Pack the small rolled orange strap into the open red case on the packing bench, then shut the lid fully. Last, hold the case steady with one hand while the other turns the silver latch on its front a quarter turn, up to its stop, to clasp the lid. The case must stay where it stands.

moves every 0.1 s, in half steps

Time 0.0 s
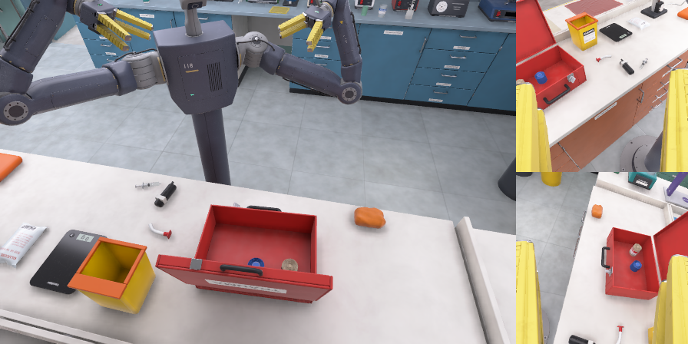C547 R415588465587545479486481403110e320618429 L530611513429534438433495574110e596672532

L500500500500500500488
L503506492502496500500
L511516484504490501500
L522534469508482501500
L531550453510472502500
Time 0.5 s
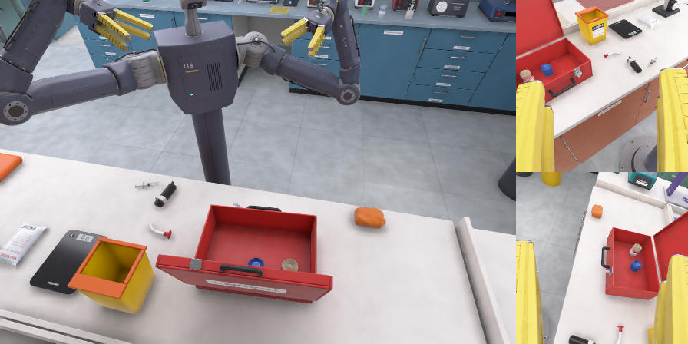C547 R415588465587545479486481403110e320618429 L533616508435536433426492567098e596675536

L537558444512464502500
L539560442514462503500e493544552
L541562440514462503500e492540545
L542562438514462503500e490536545
L541562440514462503500e492528543
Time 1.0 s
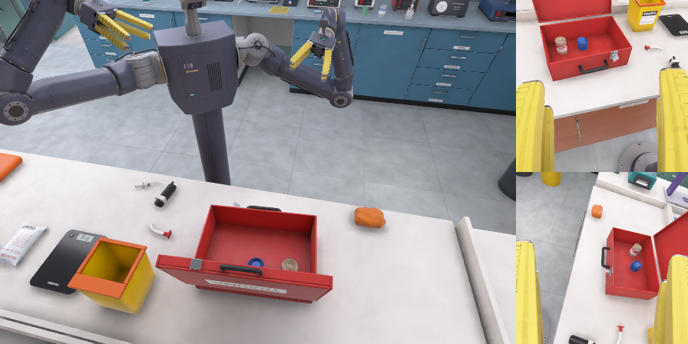C547 R415588465587545479486481403110e320618429 L544632492459543420409483537098e594688549

L541562442514462503500e493522537
L541564442514462503500e494516531
L541562442514462503500e495510526
L541562440514462503500e499504518
L541562440514462503500e500500512
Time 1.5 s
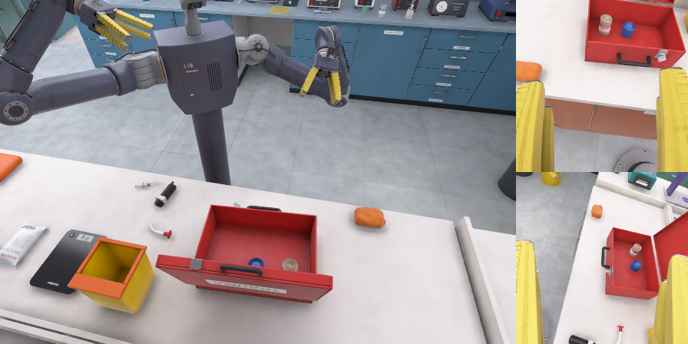C547 R415588465587545479486481403110e320618429 L555649476485554417403477502098e592692556

L541562442514462503500e501496504
L539562442514462503500e506490499
L539562442514462503500e515470507
L541562442514462501500e525450511
L541558444512464500500e526442501
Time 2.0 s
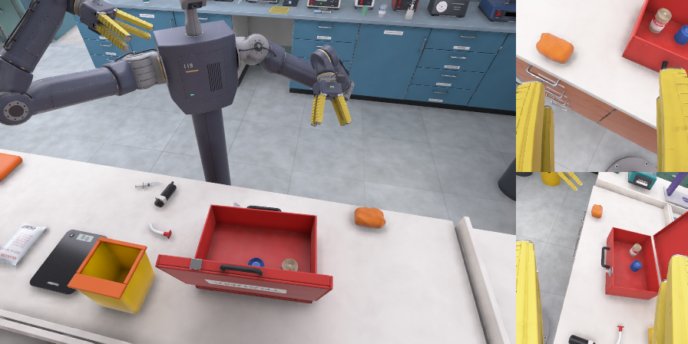C547 R416588465587545479486481403110e320618429 L565666460512565425408477467098e595687558

L536556446512466502500e523444488
L533550451509468504500e524436482
L530544459510472502500e525422486
L527538462508476501500e525414484
L525536464508478503500e520416479
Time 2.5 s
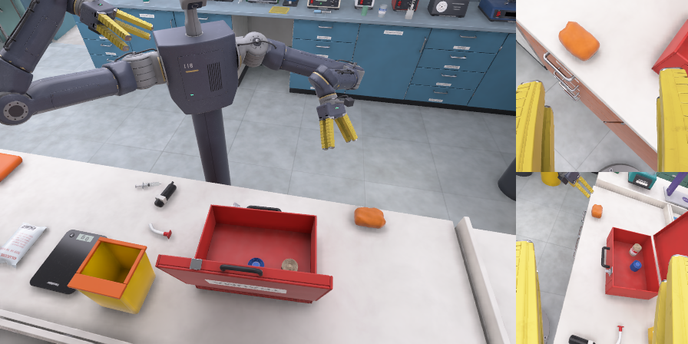C547 R415588465587545479486481403110e320618429 L573679449529571436421480442098e601669554

L525538464508476503500e514422470
L527538464508476501500e509430461
L527540464510476502500e503440452
L532546457511472504500e497448438
L536554448511466504500e488460421
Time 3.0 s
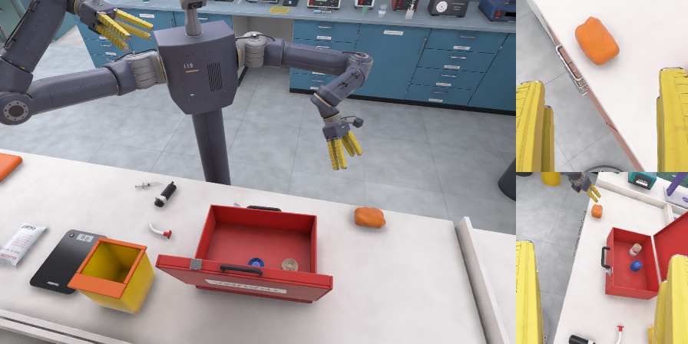C547 R416588465587545479486481403110e320618429 L581690438541577451438484423098e603651542

L539560444514464503500e482476411
L539562444514464503500e474492408
L537562444514464503500e470490407
L537564444516464503500e463480402
L535560443514464503500e457474401
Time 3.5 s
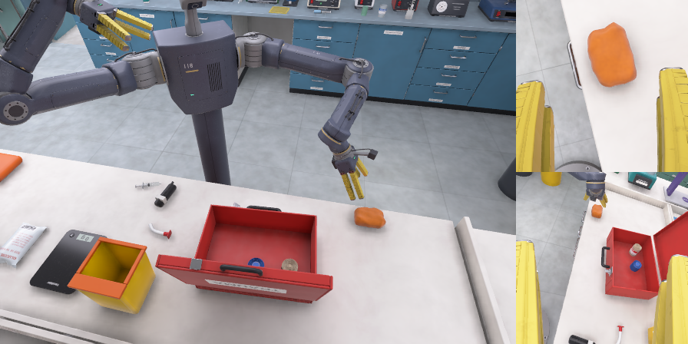C547 R415588465587545479486481403110e320618429 L592707423551584478468495406098e595646517

L534556447512466502500e451476402
L526546456510472502500e455484421
L518532469508482501500e464490443
L509516485504490501500e481494470
hold
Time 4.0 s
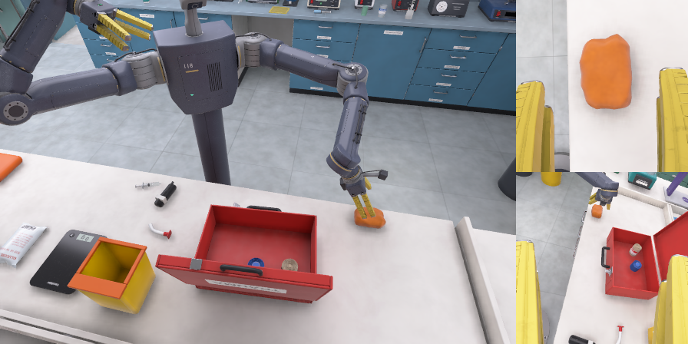C547 R415588465587545479486481403110e320618429 L598716414552585494486502401098e585642499

hold
hold
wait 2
L504516499
L511534496500502500500
L519556495
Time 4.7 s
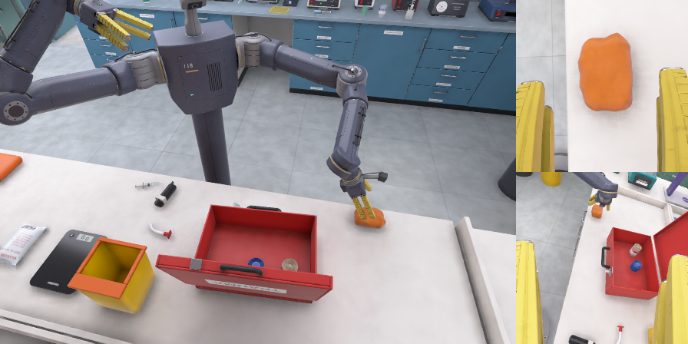C547 R415588465587545479486481403110e320618429 L598720414552585494486502401098e585645499

L525572494498502500500
L527578497
L523570496498502498464
L515548497
L508530499500502500500
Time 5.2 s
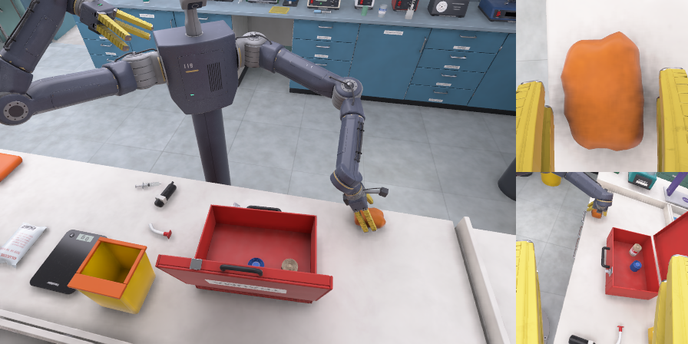C547 R415588465587545479486481403110e320618429 L604736413553585493484501401098e583656497

hold
L500504500
hold
L500500500
hold
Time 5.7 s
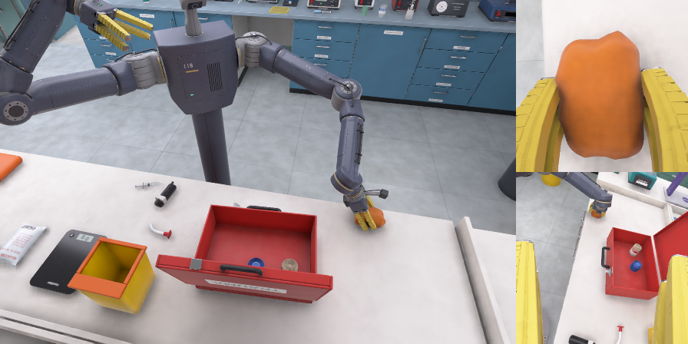C547 R415588465587545479486481403110e320618429 L605739413553585492484501401071e583658497

hold
hold
hold
L500484500
L496462497500502500500
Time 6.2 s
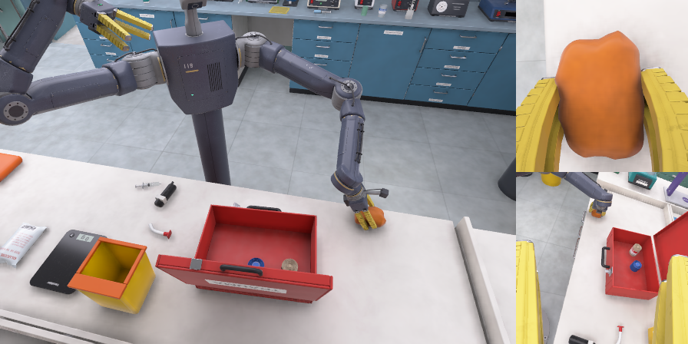C547 R416588464587545479486481403110e320618429 L605738413553585492484501401071e583657498

L485434493500506502500
L470416488502512502500
L450412483502518502500
L433420478503522505500
L420430471503526505500
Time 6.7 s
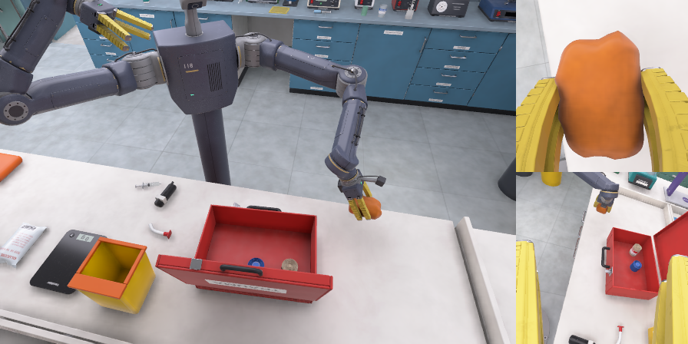C547 R416588465587545479486481403110e320618429 L592716409549586485469501405071e585644498

L412440470503530505500
L406450471502532502500
L404456470502532502500
L400466470501532504500
L398470469501532504500
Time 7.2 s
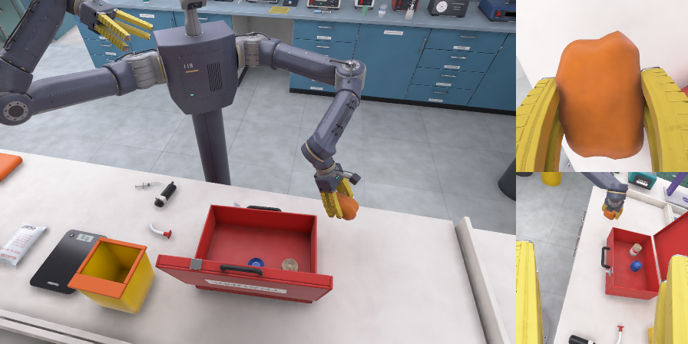C547 R415588465587545479486481403110e320618429 L567704401540588473442502418071e581636493

L396474469500532502500
L396478471500532502500
L396484471500534502500e468486466
L396488471500534502500
L396492469500532500500
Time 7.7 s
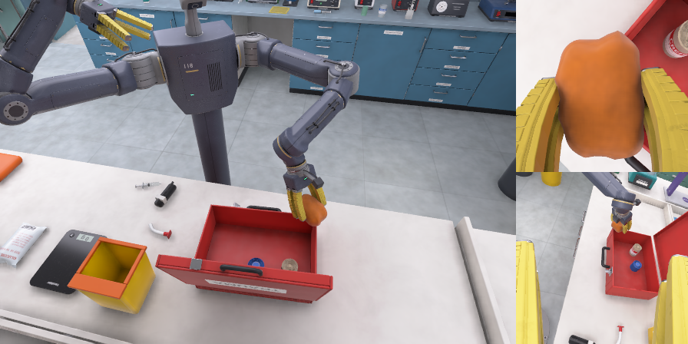C547 R415588465587545479486481403110e320618429 L538699392530588463420501440071e573633484

L394498469498532500500
L394502469498534500500
L394506469498534502500
L394510469498532502500
L396516469496532499500
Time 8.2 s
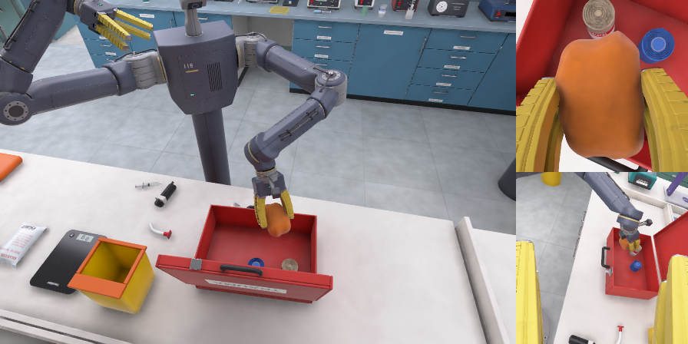C547 R416588465587545479486481403110e320618429 L510701384517587454406501466071e561635473

L398524467496532499500
L401530466496532501500
L404538466496530501500
L406546467496530499500
L413558466496528499500
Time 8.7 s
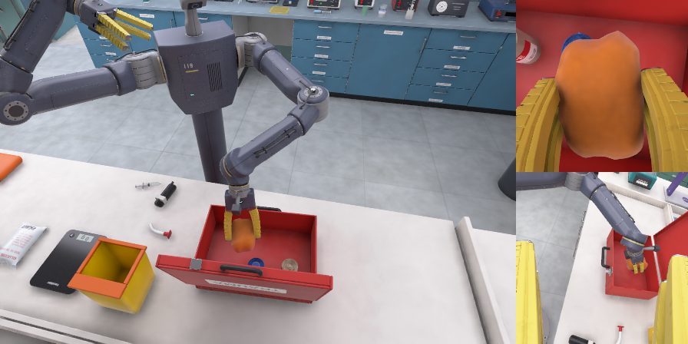C547 R415588465587545479486481403110e320618429 L484711375504586449400501494071e546644463

L423570468496526501500
L438582474496520501500
L455586482498516500500
L472582487498510500500
L489570492498506502519
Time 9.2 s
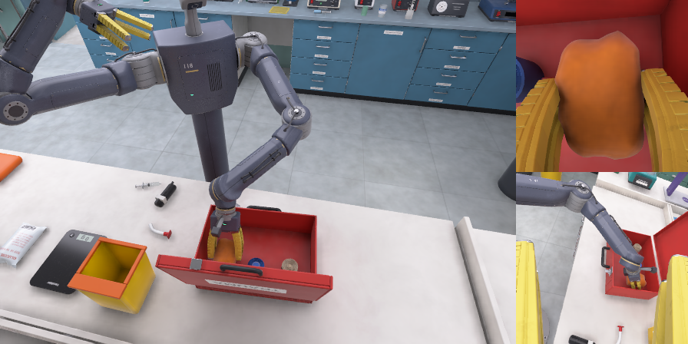C547 R415588465587545479486481403110e320618429 L470732369496585447400501510071e533660459

L498548498
L502528500
hold
hold
hold
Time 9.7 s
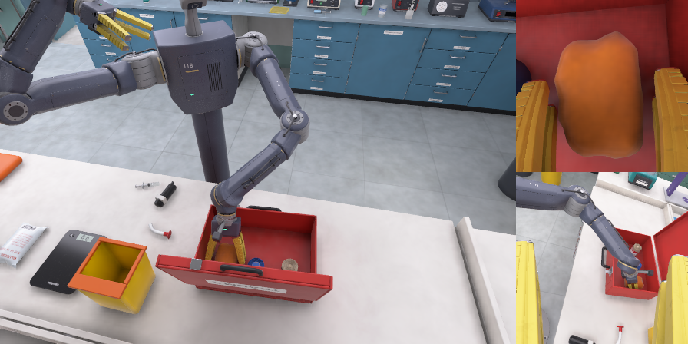C547 R415588465587545479486481403110e320618429 L470737369495585447401501510092e531665460

hold
R492504486504496499500 L502494500
R483510469510490500500 L502482500
R472518444519482497500e442578530 L502466502
R467522427525478496460e421586553 L503450505
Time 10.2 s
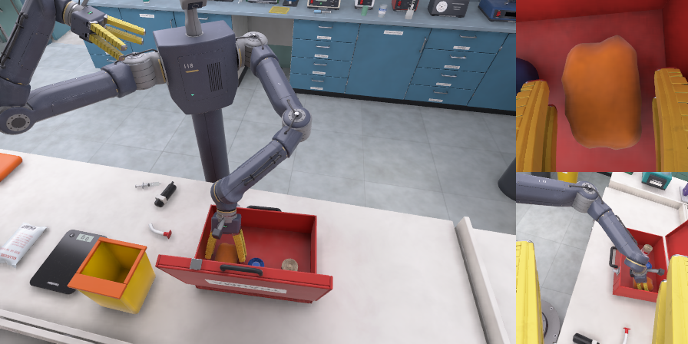C547 R411591456589545492496491400110e314628431 L471732369495585447400501510092e533663460

R462522420528478493460e431578557 L506438511500498502500
R466524421528480489460 L511432518499498504500
R469526423531482487500 L518432526499498506500e543452512
R471526426531484487460 L519434532499496508500
R474524428531486485460 L521440538500496510500
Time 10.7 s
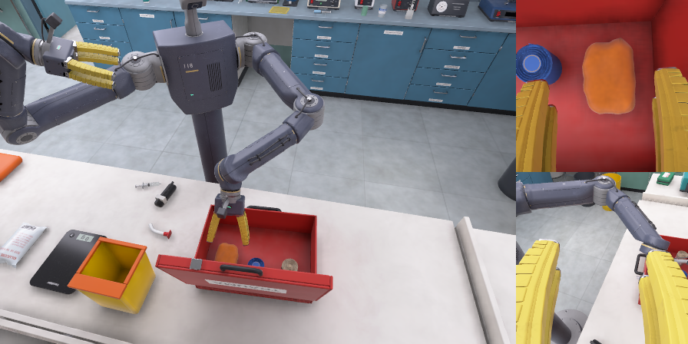C547 R402597435592533520515518403072e302647441 L474714376492583445400496507092e543651462

R478522433531490483460 L525442543500496510460
R483522438532492481460 L526446547498496510460
R486522443532494481465 L527452552498496512460
R489522447532498481500 L531458554497494514500
R493520450532500479500 L535462555497494516460
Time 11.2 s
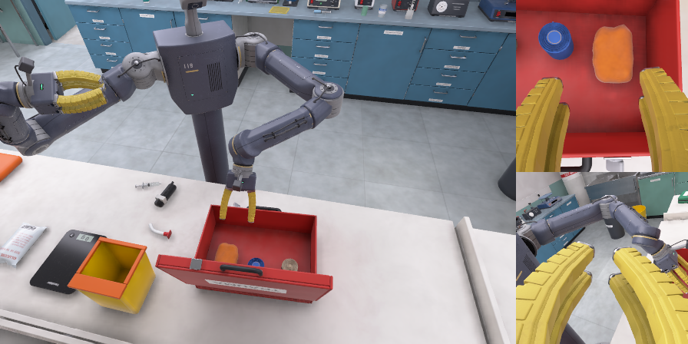C547 R398603419595508531525542413017e303662443 L482701389486581443401485503064e559646472

R494520452532502479500 L534468559497494518462
R498520453532504479500 L538474560499492518500
R502520458532506479500 L540480562496492520500
R503520460532506479500 L540488562496492522500
R505518462532508481500 L540498558496492524500e562534574
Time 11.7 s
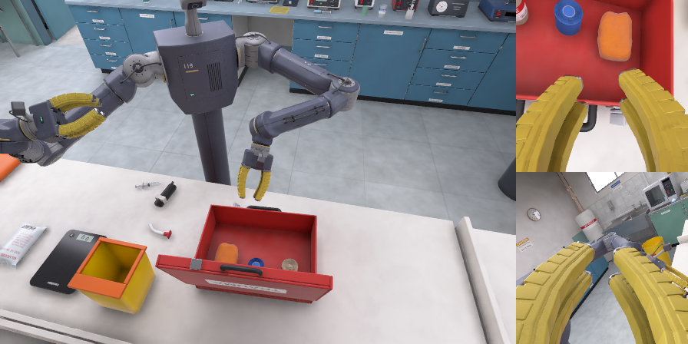C547 R398608407595480525532561428017e307677445 L492695406476575438406467497033e577650488

R507518463532510481500 L539506554495490526500e557538577
R508518465532512481500 L536512549495490526500
R510518465532512481500 L535518545495490526500
R510518465530514481500 L532522538496492524500
R514520466532514481500 L531526532496492524500
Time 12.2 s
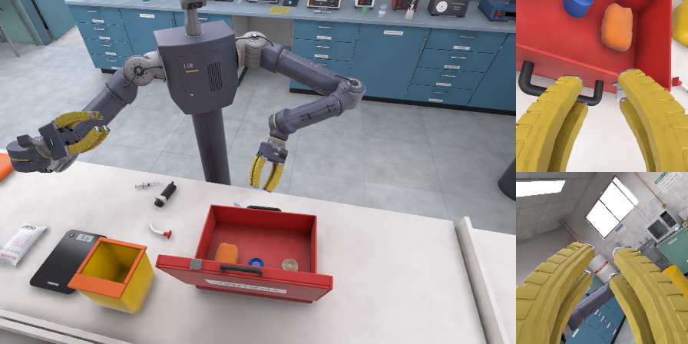C547 R400613398592461508536573442017e310690450 L501698417467566433415448491033e589662509

R516520466531514483500 L528530525497490526500
R516520466531514485500 L525534521497490526500
R517520464533516486500 L522536514498490524500
R519522465533516486500 L519536509498490524500
R521524463533516488500 L517536505498488524500e502546547
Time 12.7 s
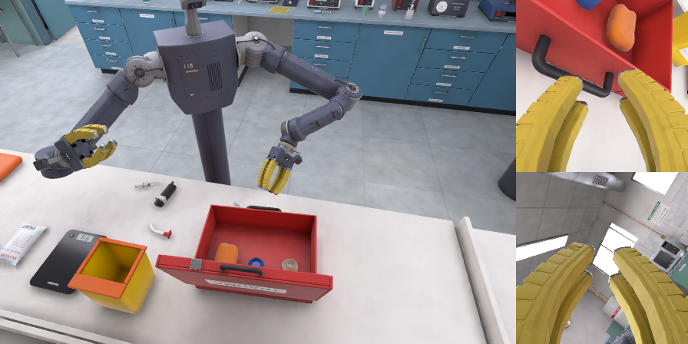C547 R405619388584450480541583463017e311698455 L507708422458555428432428485033e593676525

R524524460534516490500 L514536503497488526500e496544542
R526524456534518492500 L510536500500488524500
R529526454534518492500 L509534496500490524500
R530530448536516494500 L505532493502490525500
R531532443535516498500 L502530490504488523500
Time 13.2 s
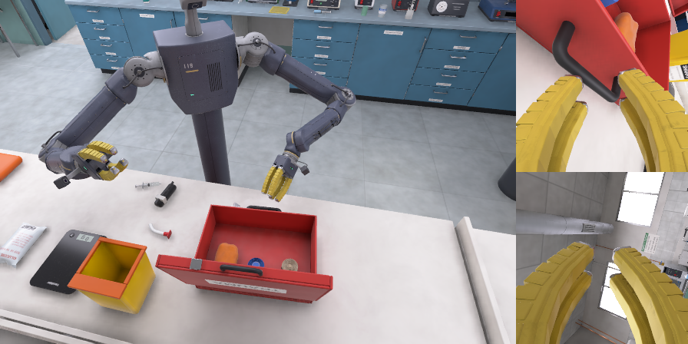C547 R413626375575455452543589484017e308691453 L510717421454545423452415478033e591687534

R532534437534514502500 L500526488506488521500
R533536431533512506500 L498524487506488521500
R531534428531510510500 L496518489507490519500
R527532430528506513500 L494514489507492518500
R525532431524504514500 L496514489510492514500
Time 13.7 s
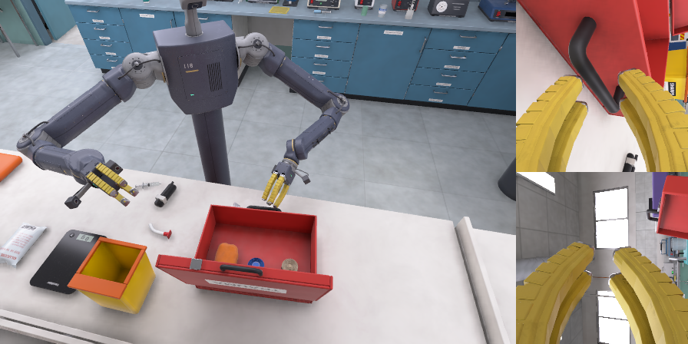C547 R421635357573475436537593506017e307671442 L509722418454542422470410469033e586696535

R521530431521500516500 L496512489510492514500e492510490
R518528432517498517500 L494510491510492512500
R518524434515496517500 L496510491510494512500
R518524436515494517500 L496508491512494510500
R516522436513494519500 L496506491512494510500
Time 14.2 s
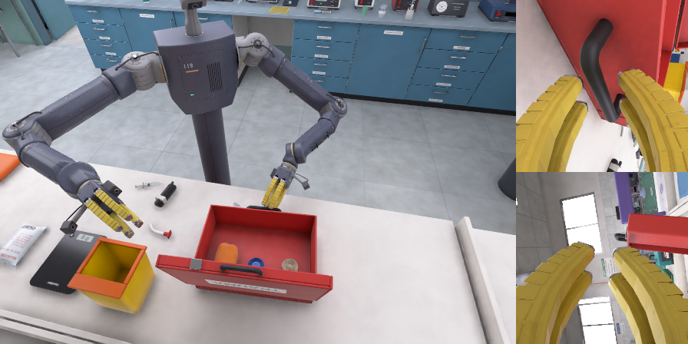C547 R427643340577495436523595521017e313652432 L508725416454545424483411458033e584699533

R513520437513494519500 L493506493512496510500
R512522435511492518500 L495506493513496508500
R513524431511488520500 L495506493513496506500
R511526431512488523500e568414464 L495506493513496506500
R509518441511490520500 L497504493511496506500
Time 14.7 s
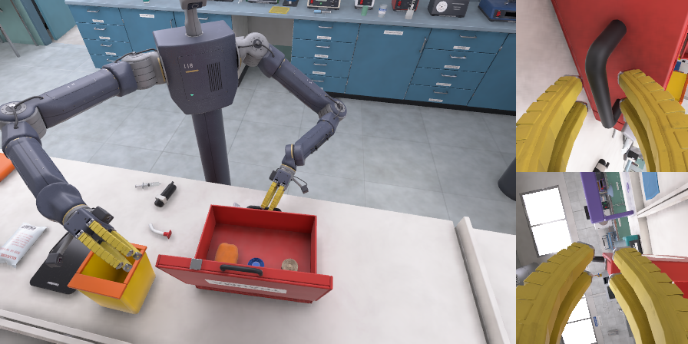C547 R430648322582515445504595531017e326630422 L506727414453550427491416447033e582699529

R506516458507492516500 L497502495507498505500
R502510476504496509500 L498500498504500503500
R501504492501500504500 L500500500
hold
hold
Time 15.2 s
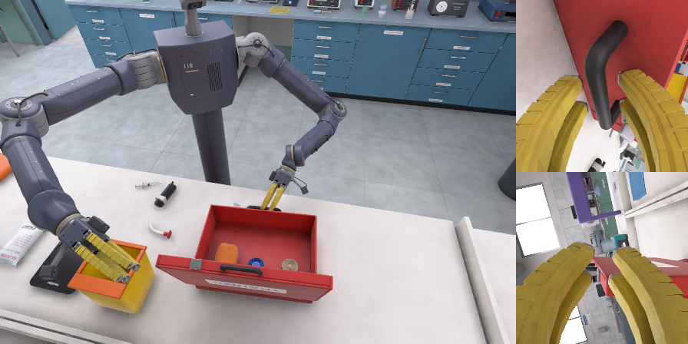C547 R431650318583520447498594534017e334625419 L506727413452551428493417445033e582699527

R514504492 L500502500
R530508483 L500502502500500500467
R550512472
R560510472
R556504494500502500500
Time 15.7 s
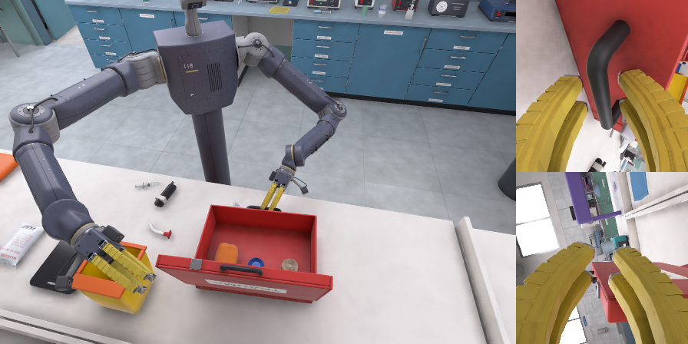C547 R442652312583521448498594534017e343627414 L506727413453551428493417445033e582699528

R545496522500504502500
R523484551502506502500
R515482576504508503500
R513488594506512503500 L502500500
R514496604507514505500
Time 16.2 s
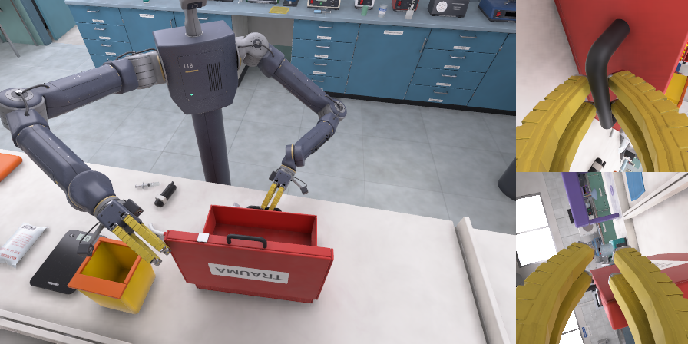C547 R446649329577524441498593536017e338617419 L506727414452551428493417445013e582699528

R515506606509514506500
R515516606511514506500
R516528604511514506500 L500502498
R516538603509514506500e491496506
R515550598511514506500e489530496
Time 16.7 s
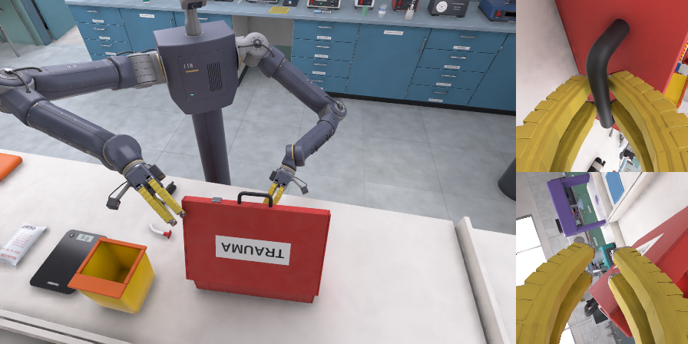C547 R449654357568533434498590543017e333605425 L506727414452551428493417445011e582699528

R514560592511514506500e498534487
R513568586511514506500e515526484
R512574579511514504500e526524478
R511582571511514504500
R511590565511514506500
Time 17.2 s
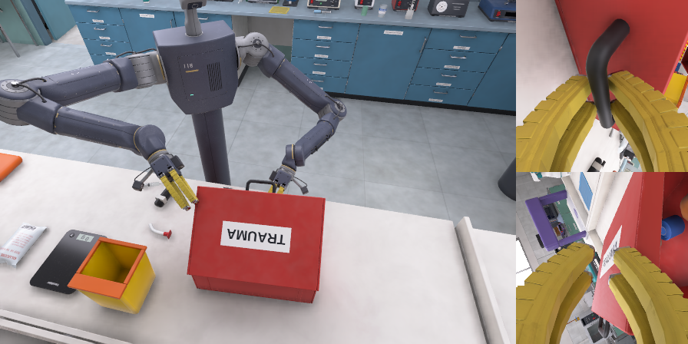C547 R451672379558544431499585553017e336612421 L506727414452551428493417445011e582699528

R508596554513514506500e551538467
R508598546513514506500e555540467
R506598534513514506500e554544469
R506592525511512506500
R503576515509510506500e532556479
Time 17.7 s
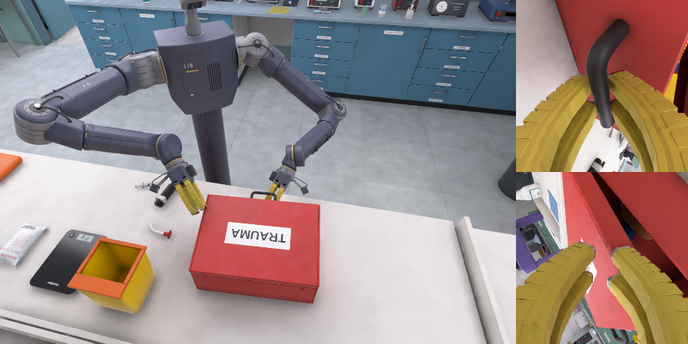C547 R451696390547555431499579562015e348623413 L506727413452551428493417445011e582699528

R503558507508508503500e517556487
R504536501506506501500e510540492
R502520502504504501500
hold
hold
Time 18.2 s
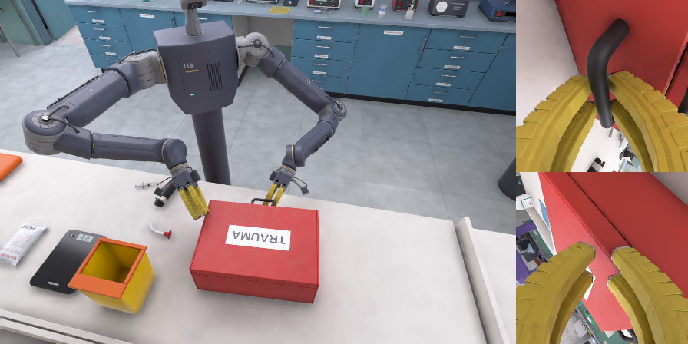C547 R452702391544557431501577564015e350631412 L506727413452551428493417445011e582699528

hold
R500494502500500502500
R499480504497500504500
R503460517492502511500
R508446532485502518500
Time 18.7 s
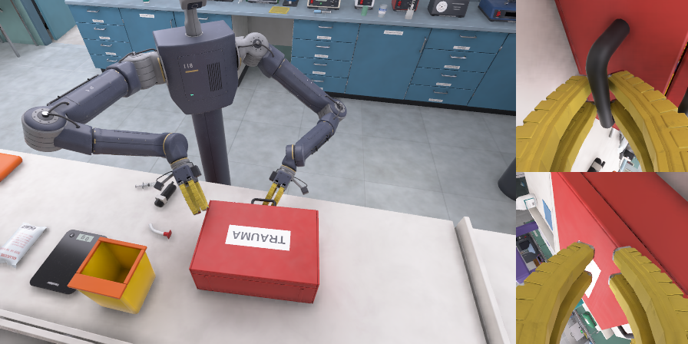C547 R452696393541557429497579561017e352628411 L506727413452551428493417445011e582699528

R519454542482502523500e586448487
R524468545479504527509
R530484546478504531500
R535496543480504531500
R538506539480504531500
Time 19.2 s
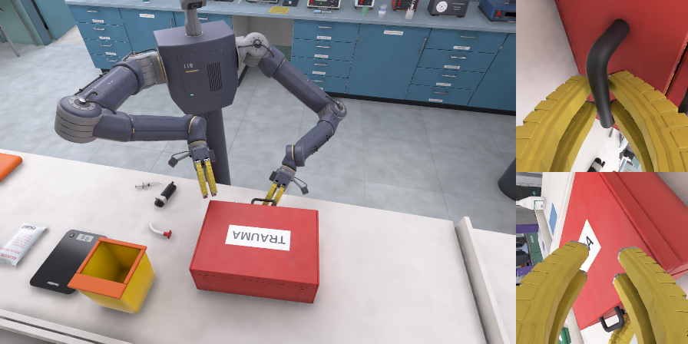C547 R459691404527552419480585548028e381618409 L506727413452551428493417445011e582699528

R540516538480504531500
R541524534482504533500
R539532531484504534500
R539540530484506532500
R538548527484506532500
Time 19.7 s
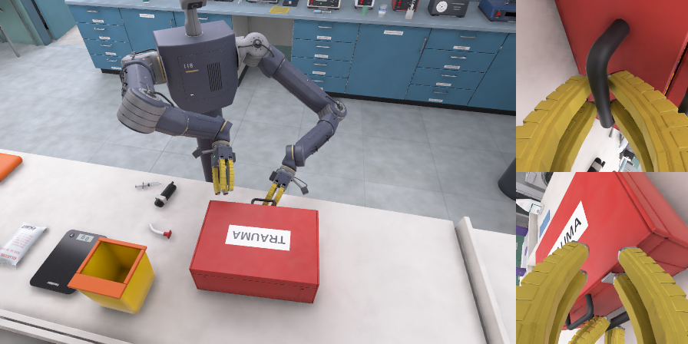C547 R470699413509542410454582534027e421616416 L506727413452551428493417445011e582699528

R538554527484506532500
R533560528484506532500
R530562528484506532500e614552563
R524560527485506528500e586568552
R516548523488506520500e560558539
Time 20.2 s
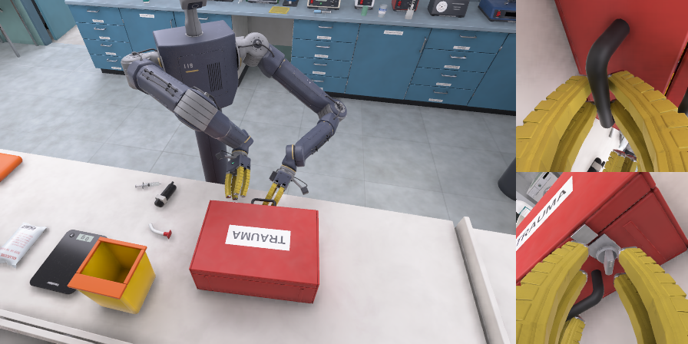C547 R478715421494528404434571525027e453628432 L506727413452551428493417445011e582699528

R511532518493504515500
R506514509
R502504502500500502500
hold
hold
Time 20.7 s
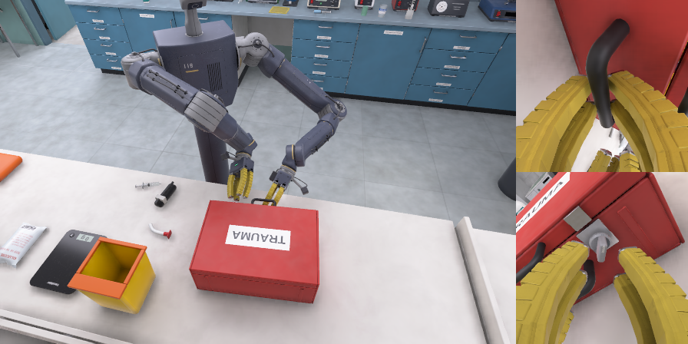C547 R479718422491525404431568524027e459632437 L506727413452551428493417445011e582699528

R498504487
R497506473
R495510458
R496512457500500500473e456526462
R496510465
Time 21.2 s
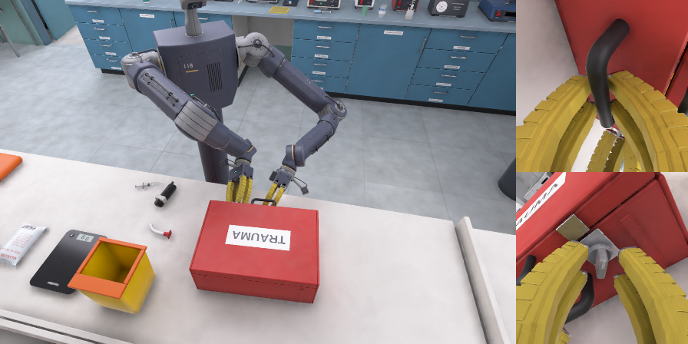C547 R478720414491525404431568525027e452636430 L506727413452551428493417445011e582699528

R500506480
R501502494
hold
hold
hold
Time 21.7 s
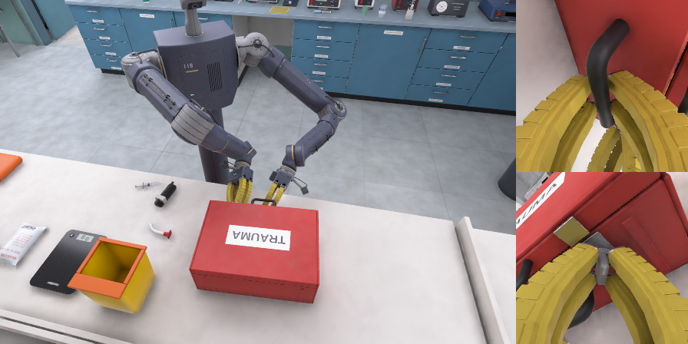C547 R478720412491525404431568524007e450638428 L506727413452551428493417445011e582699528

hold
R498500498
R498500498500500502500
R498500498501496514500
R498500498505492529500
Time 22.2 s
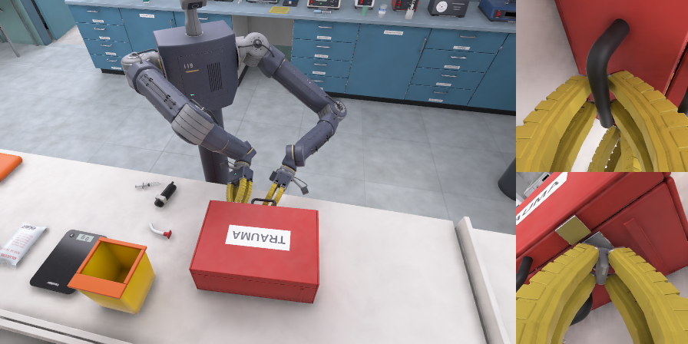C547 R478720412491525403426563523007e450638428 L506727413452551428493417445011e582699528

R498500498505488550500e482514487
R498500498506482568500e480520486
R498500498508480579500e477520484
R498500498509478585500e475522483
R498500498509478587500e486512489
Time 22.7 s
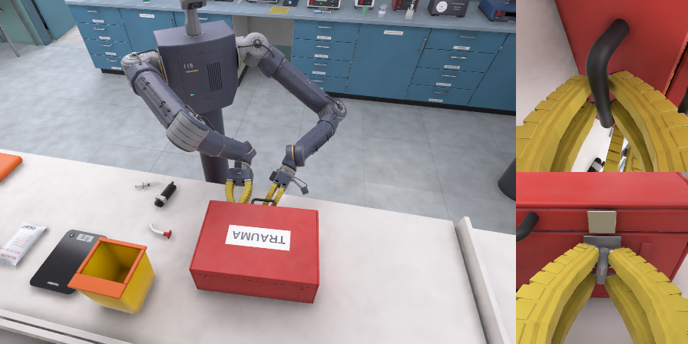C547 R478720412491525404401511512006e446642425 L506727413452551428493417445011e582699528

R498500498509478587500e489508494
R498500500507478583500e494502497
R498502500508480577500e498500498
R498502500506482566500
R496500499504484556500e498500498
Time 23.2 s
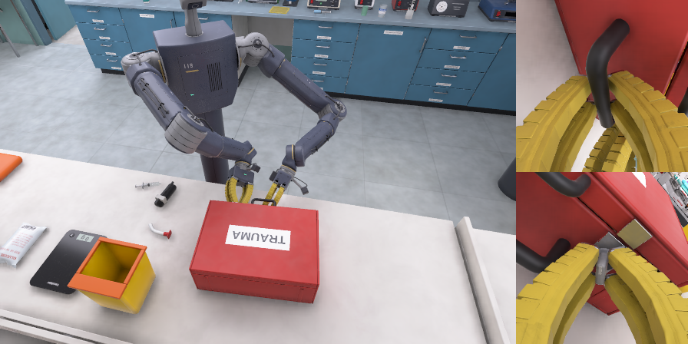C547 R479720412491525404420440491006e444643424 L506727413452551428493417445011e582699528

R496500499504488543500e504494503
R498500500504490533500e502496500
R498500500502494523500e498500500
Re496502497
hold
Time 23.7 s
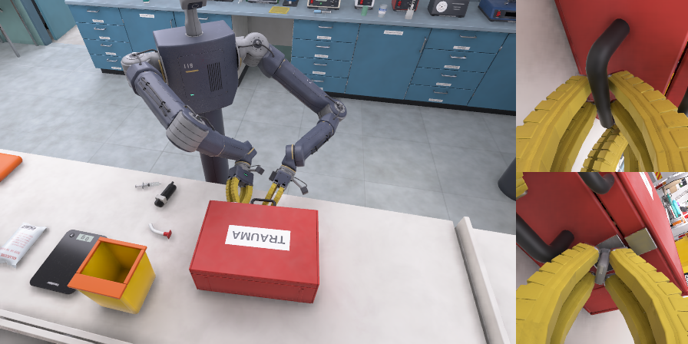C547 R479720412491525404433427487008e445642425 L506727413452551428493417445011e582699528

hold
R496500497501498506518 L502502500500500498522
hold
hold
hold
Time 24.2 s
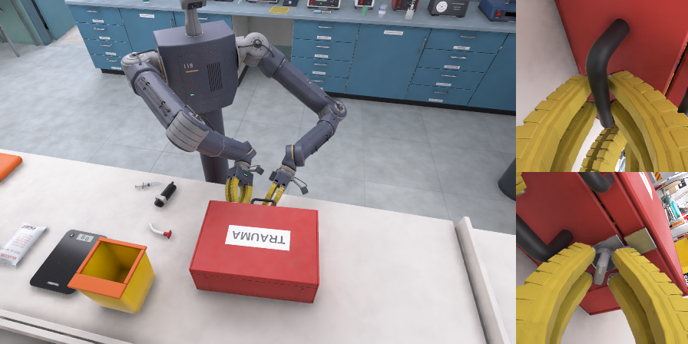C547 R478720412491525404433426487021e445642425 L506727413452551428493417445011e582699527

hold
hold
hold
hold
R501500504 L502496502
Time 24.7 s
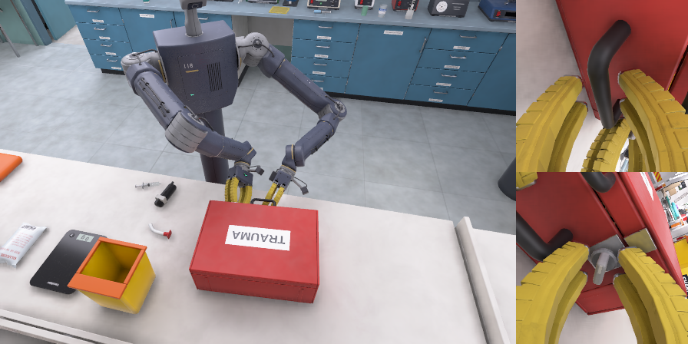C547 R478720412491525404435425486027e445642425 L506727413453551428493417445033e582699528

R500498510 L504492509
R502494525502498500500 L514484521e519482518
R504488543504498499500 L524474537
R505482560506500499500 L532464548
R507478572506500499500 L538458558
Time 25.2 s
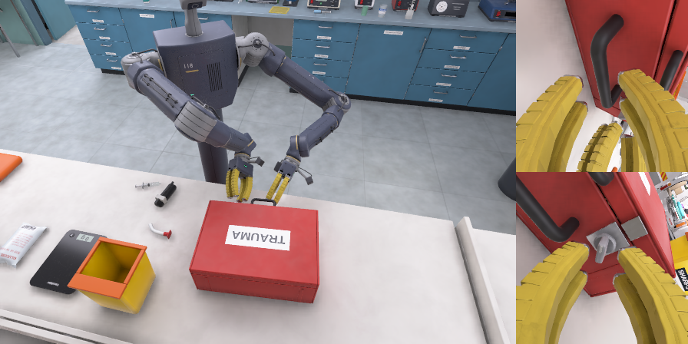C547 R479717423493529404434426483027e452637430 L512721422453551428493417445033e587694534

R506478566506500501500e547464543 L535462553
R506484548504500501500 L525472541
R504492525 L514484523
R502496511
hold
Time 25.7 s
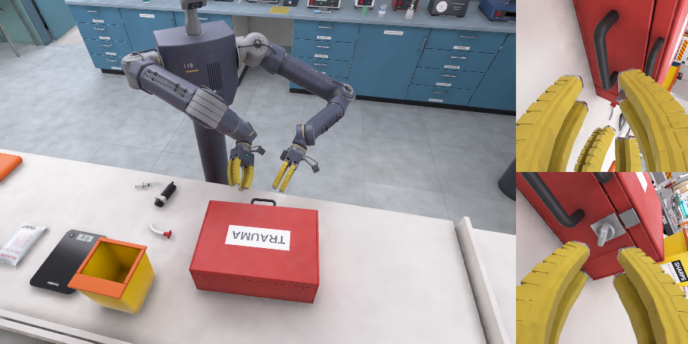C547 R480714432493531405435427481027e460630438 L517715430453551428493417445033e593688544

hold
hold
hold
hold
hold
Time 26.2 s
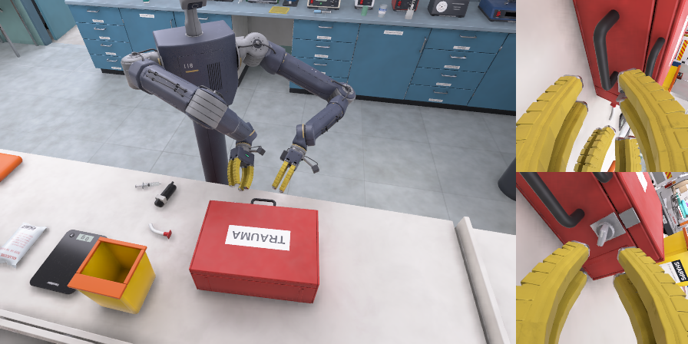C547 R480714432493531405435427481027e460630438 L517715430453551428493417445033e593688544

hold
hold
hold
hold
hold
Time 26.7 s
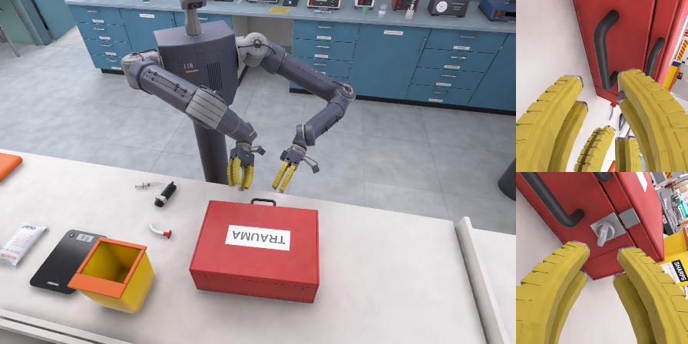C547 R480714432493531405435427481027e460630438 L517715430453551428493417445033e593688544

done
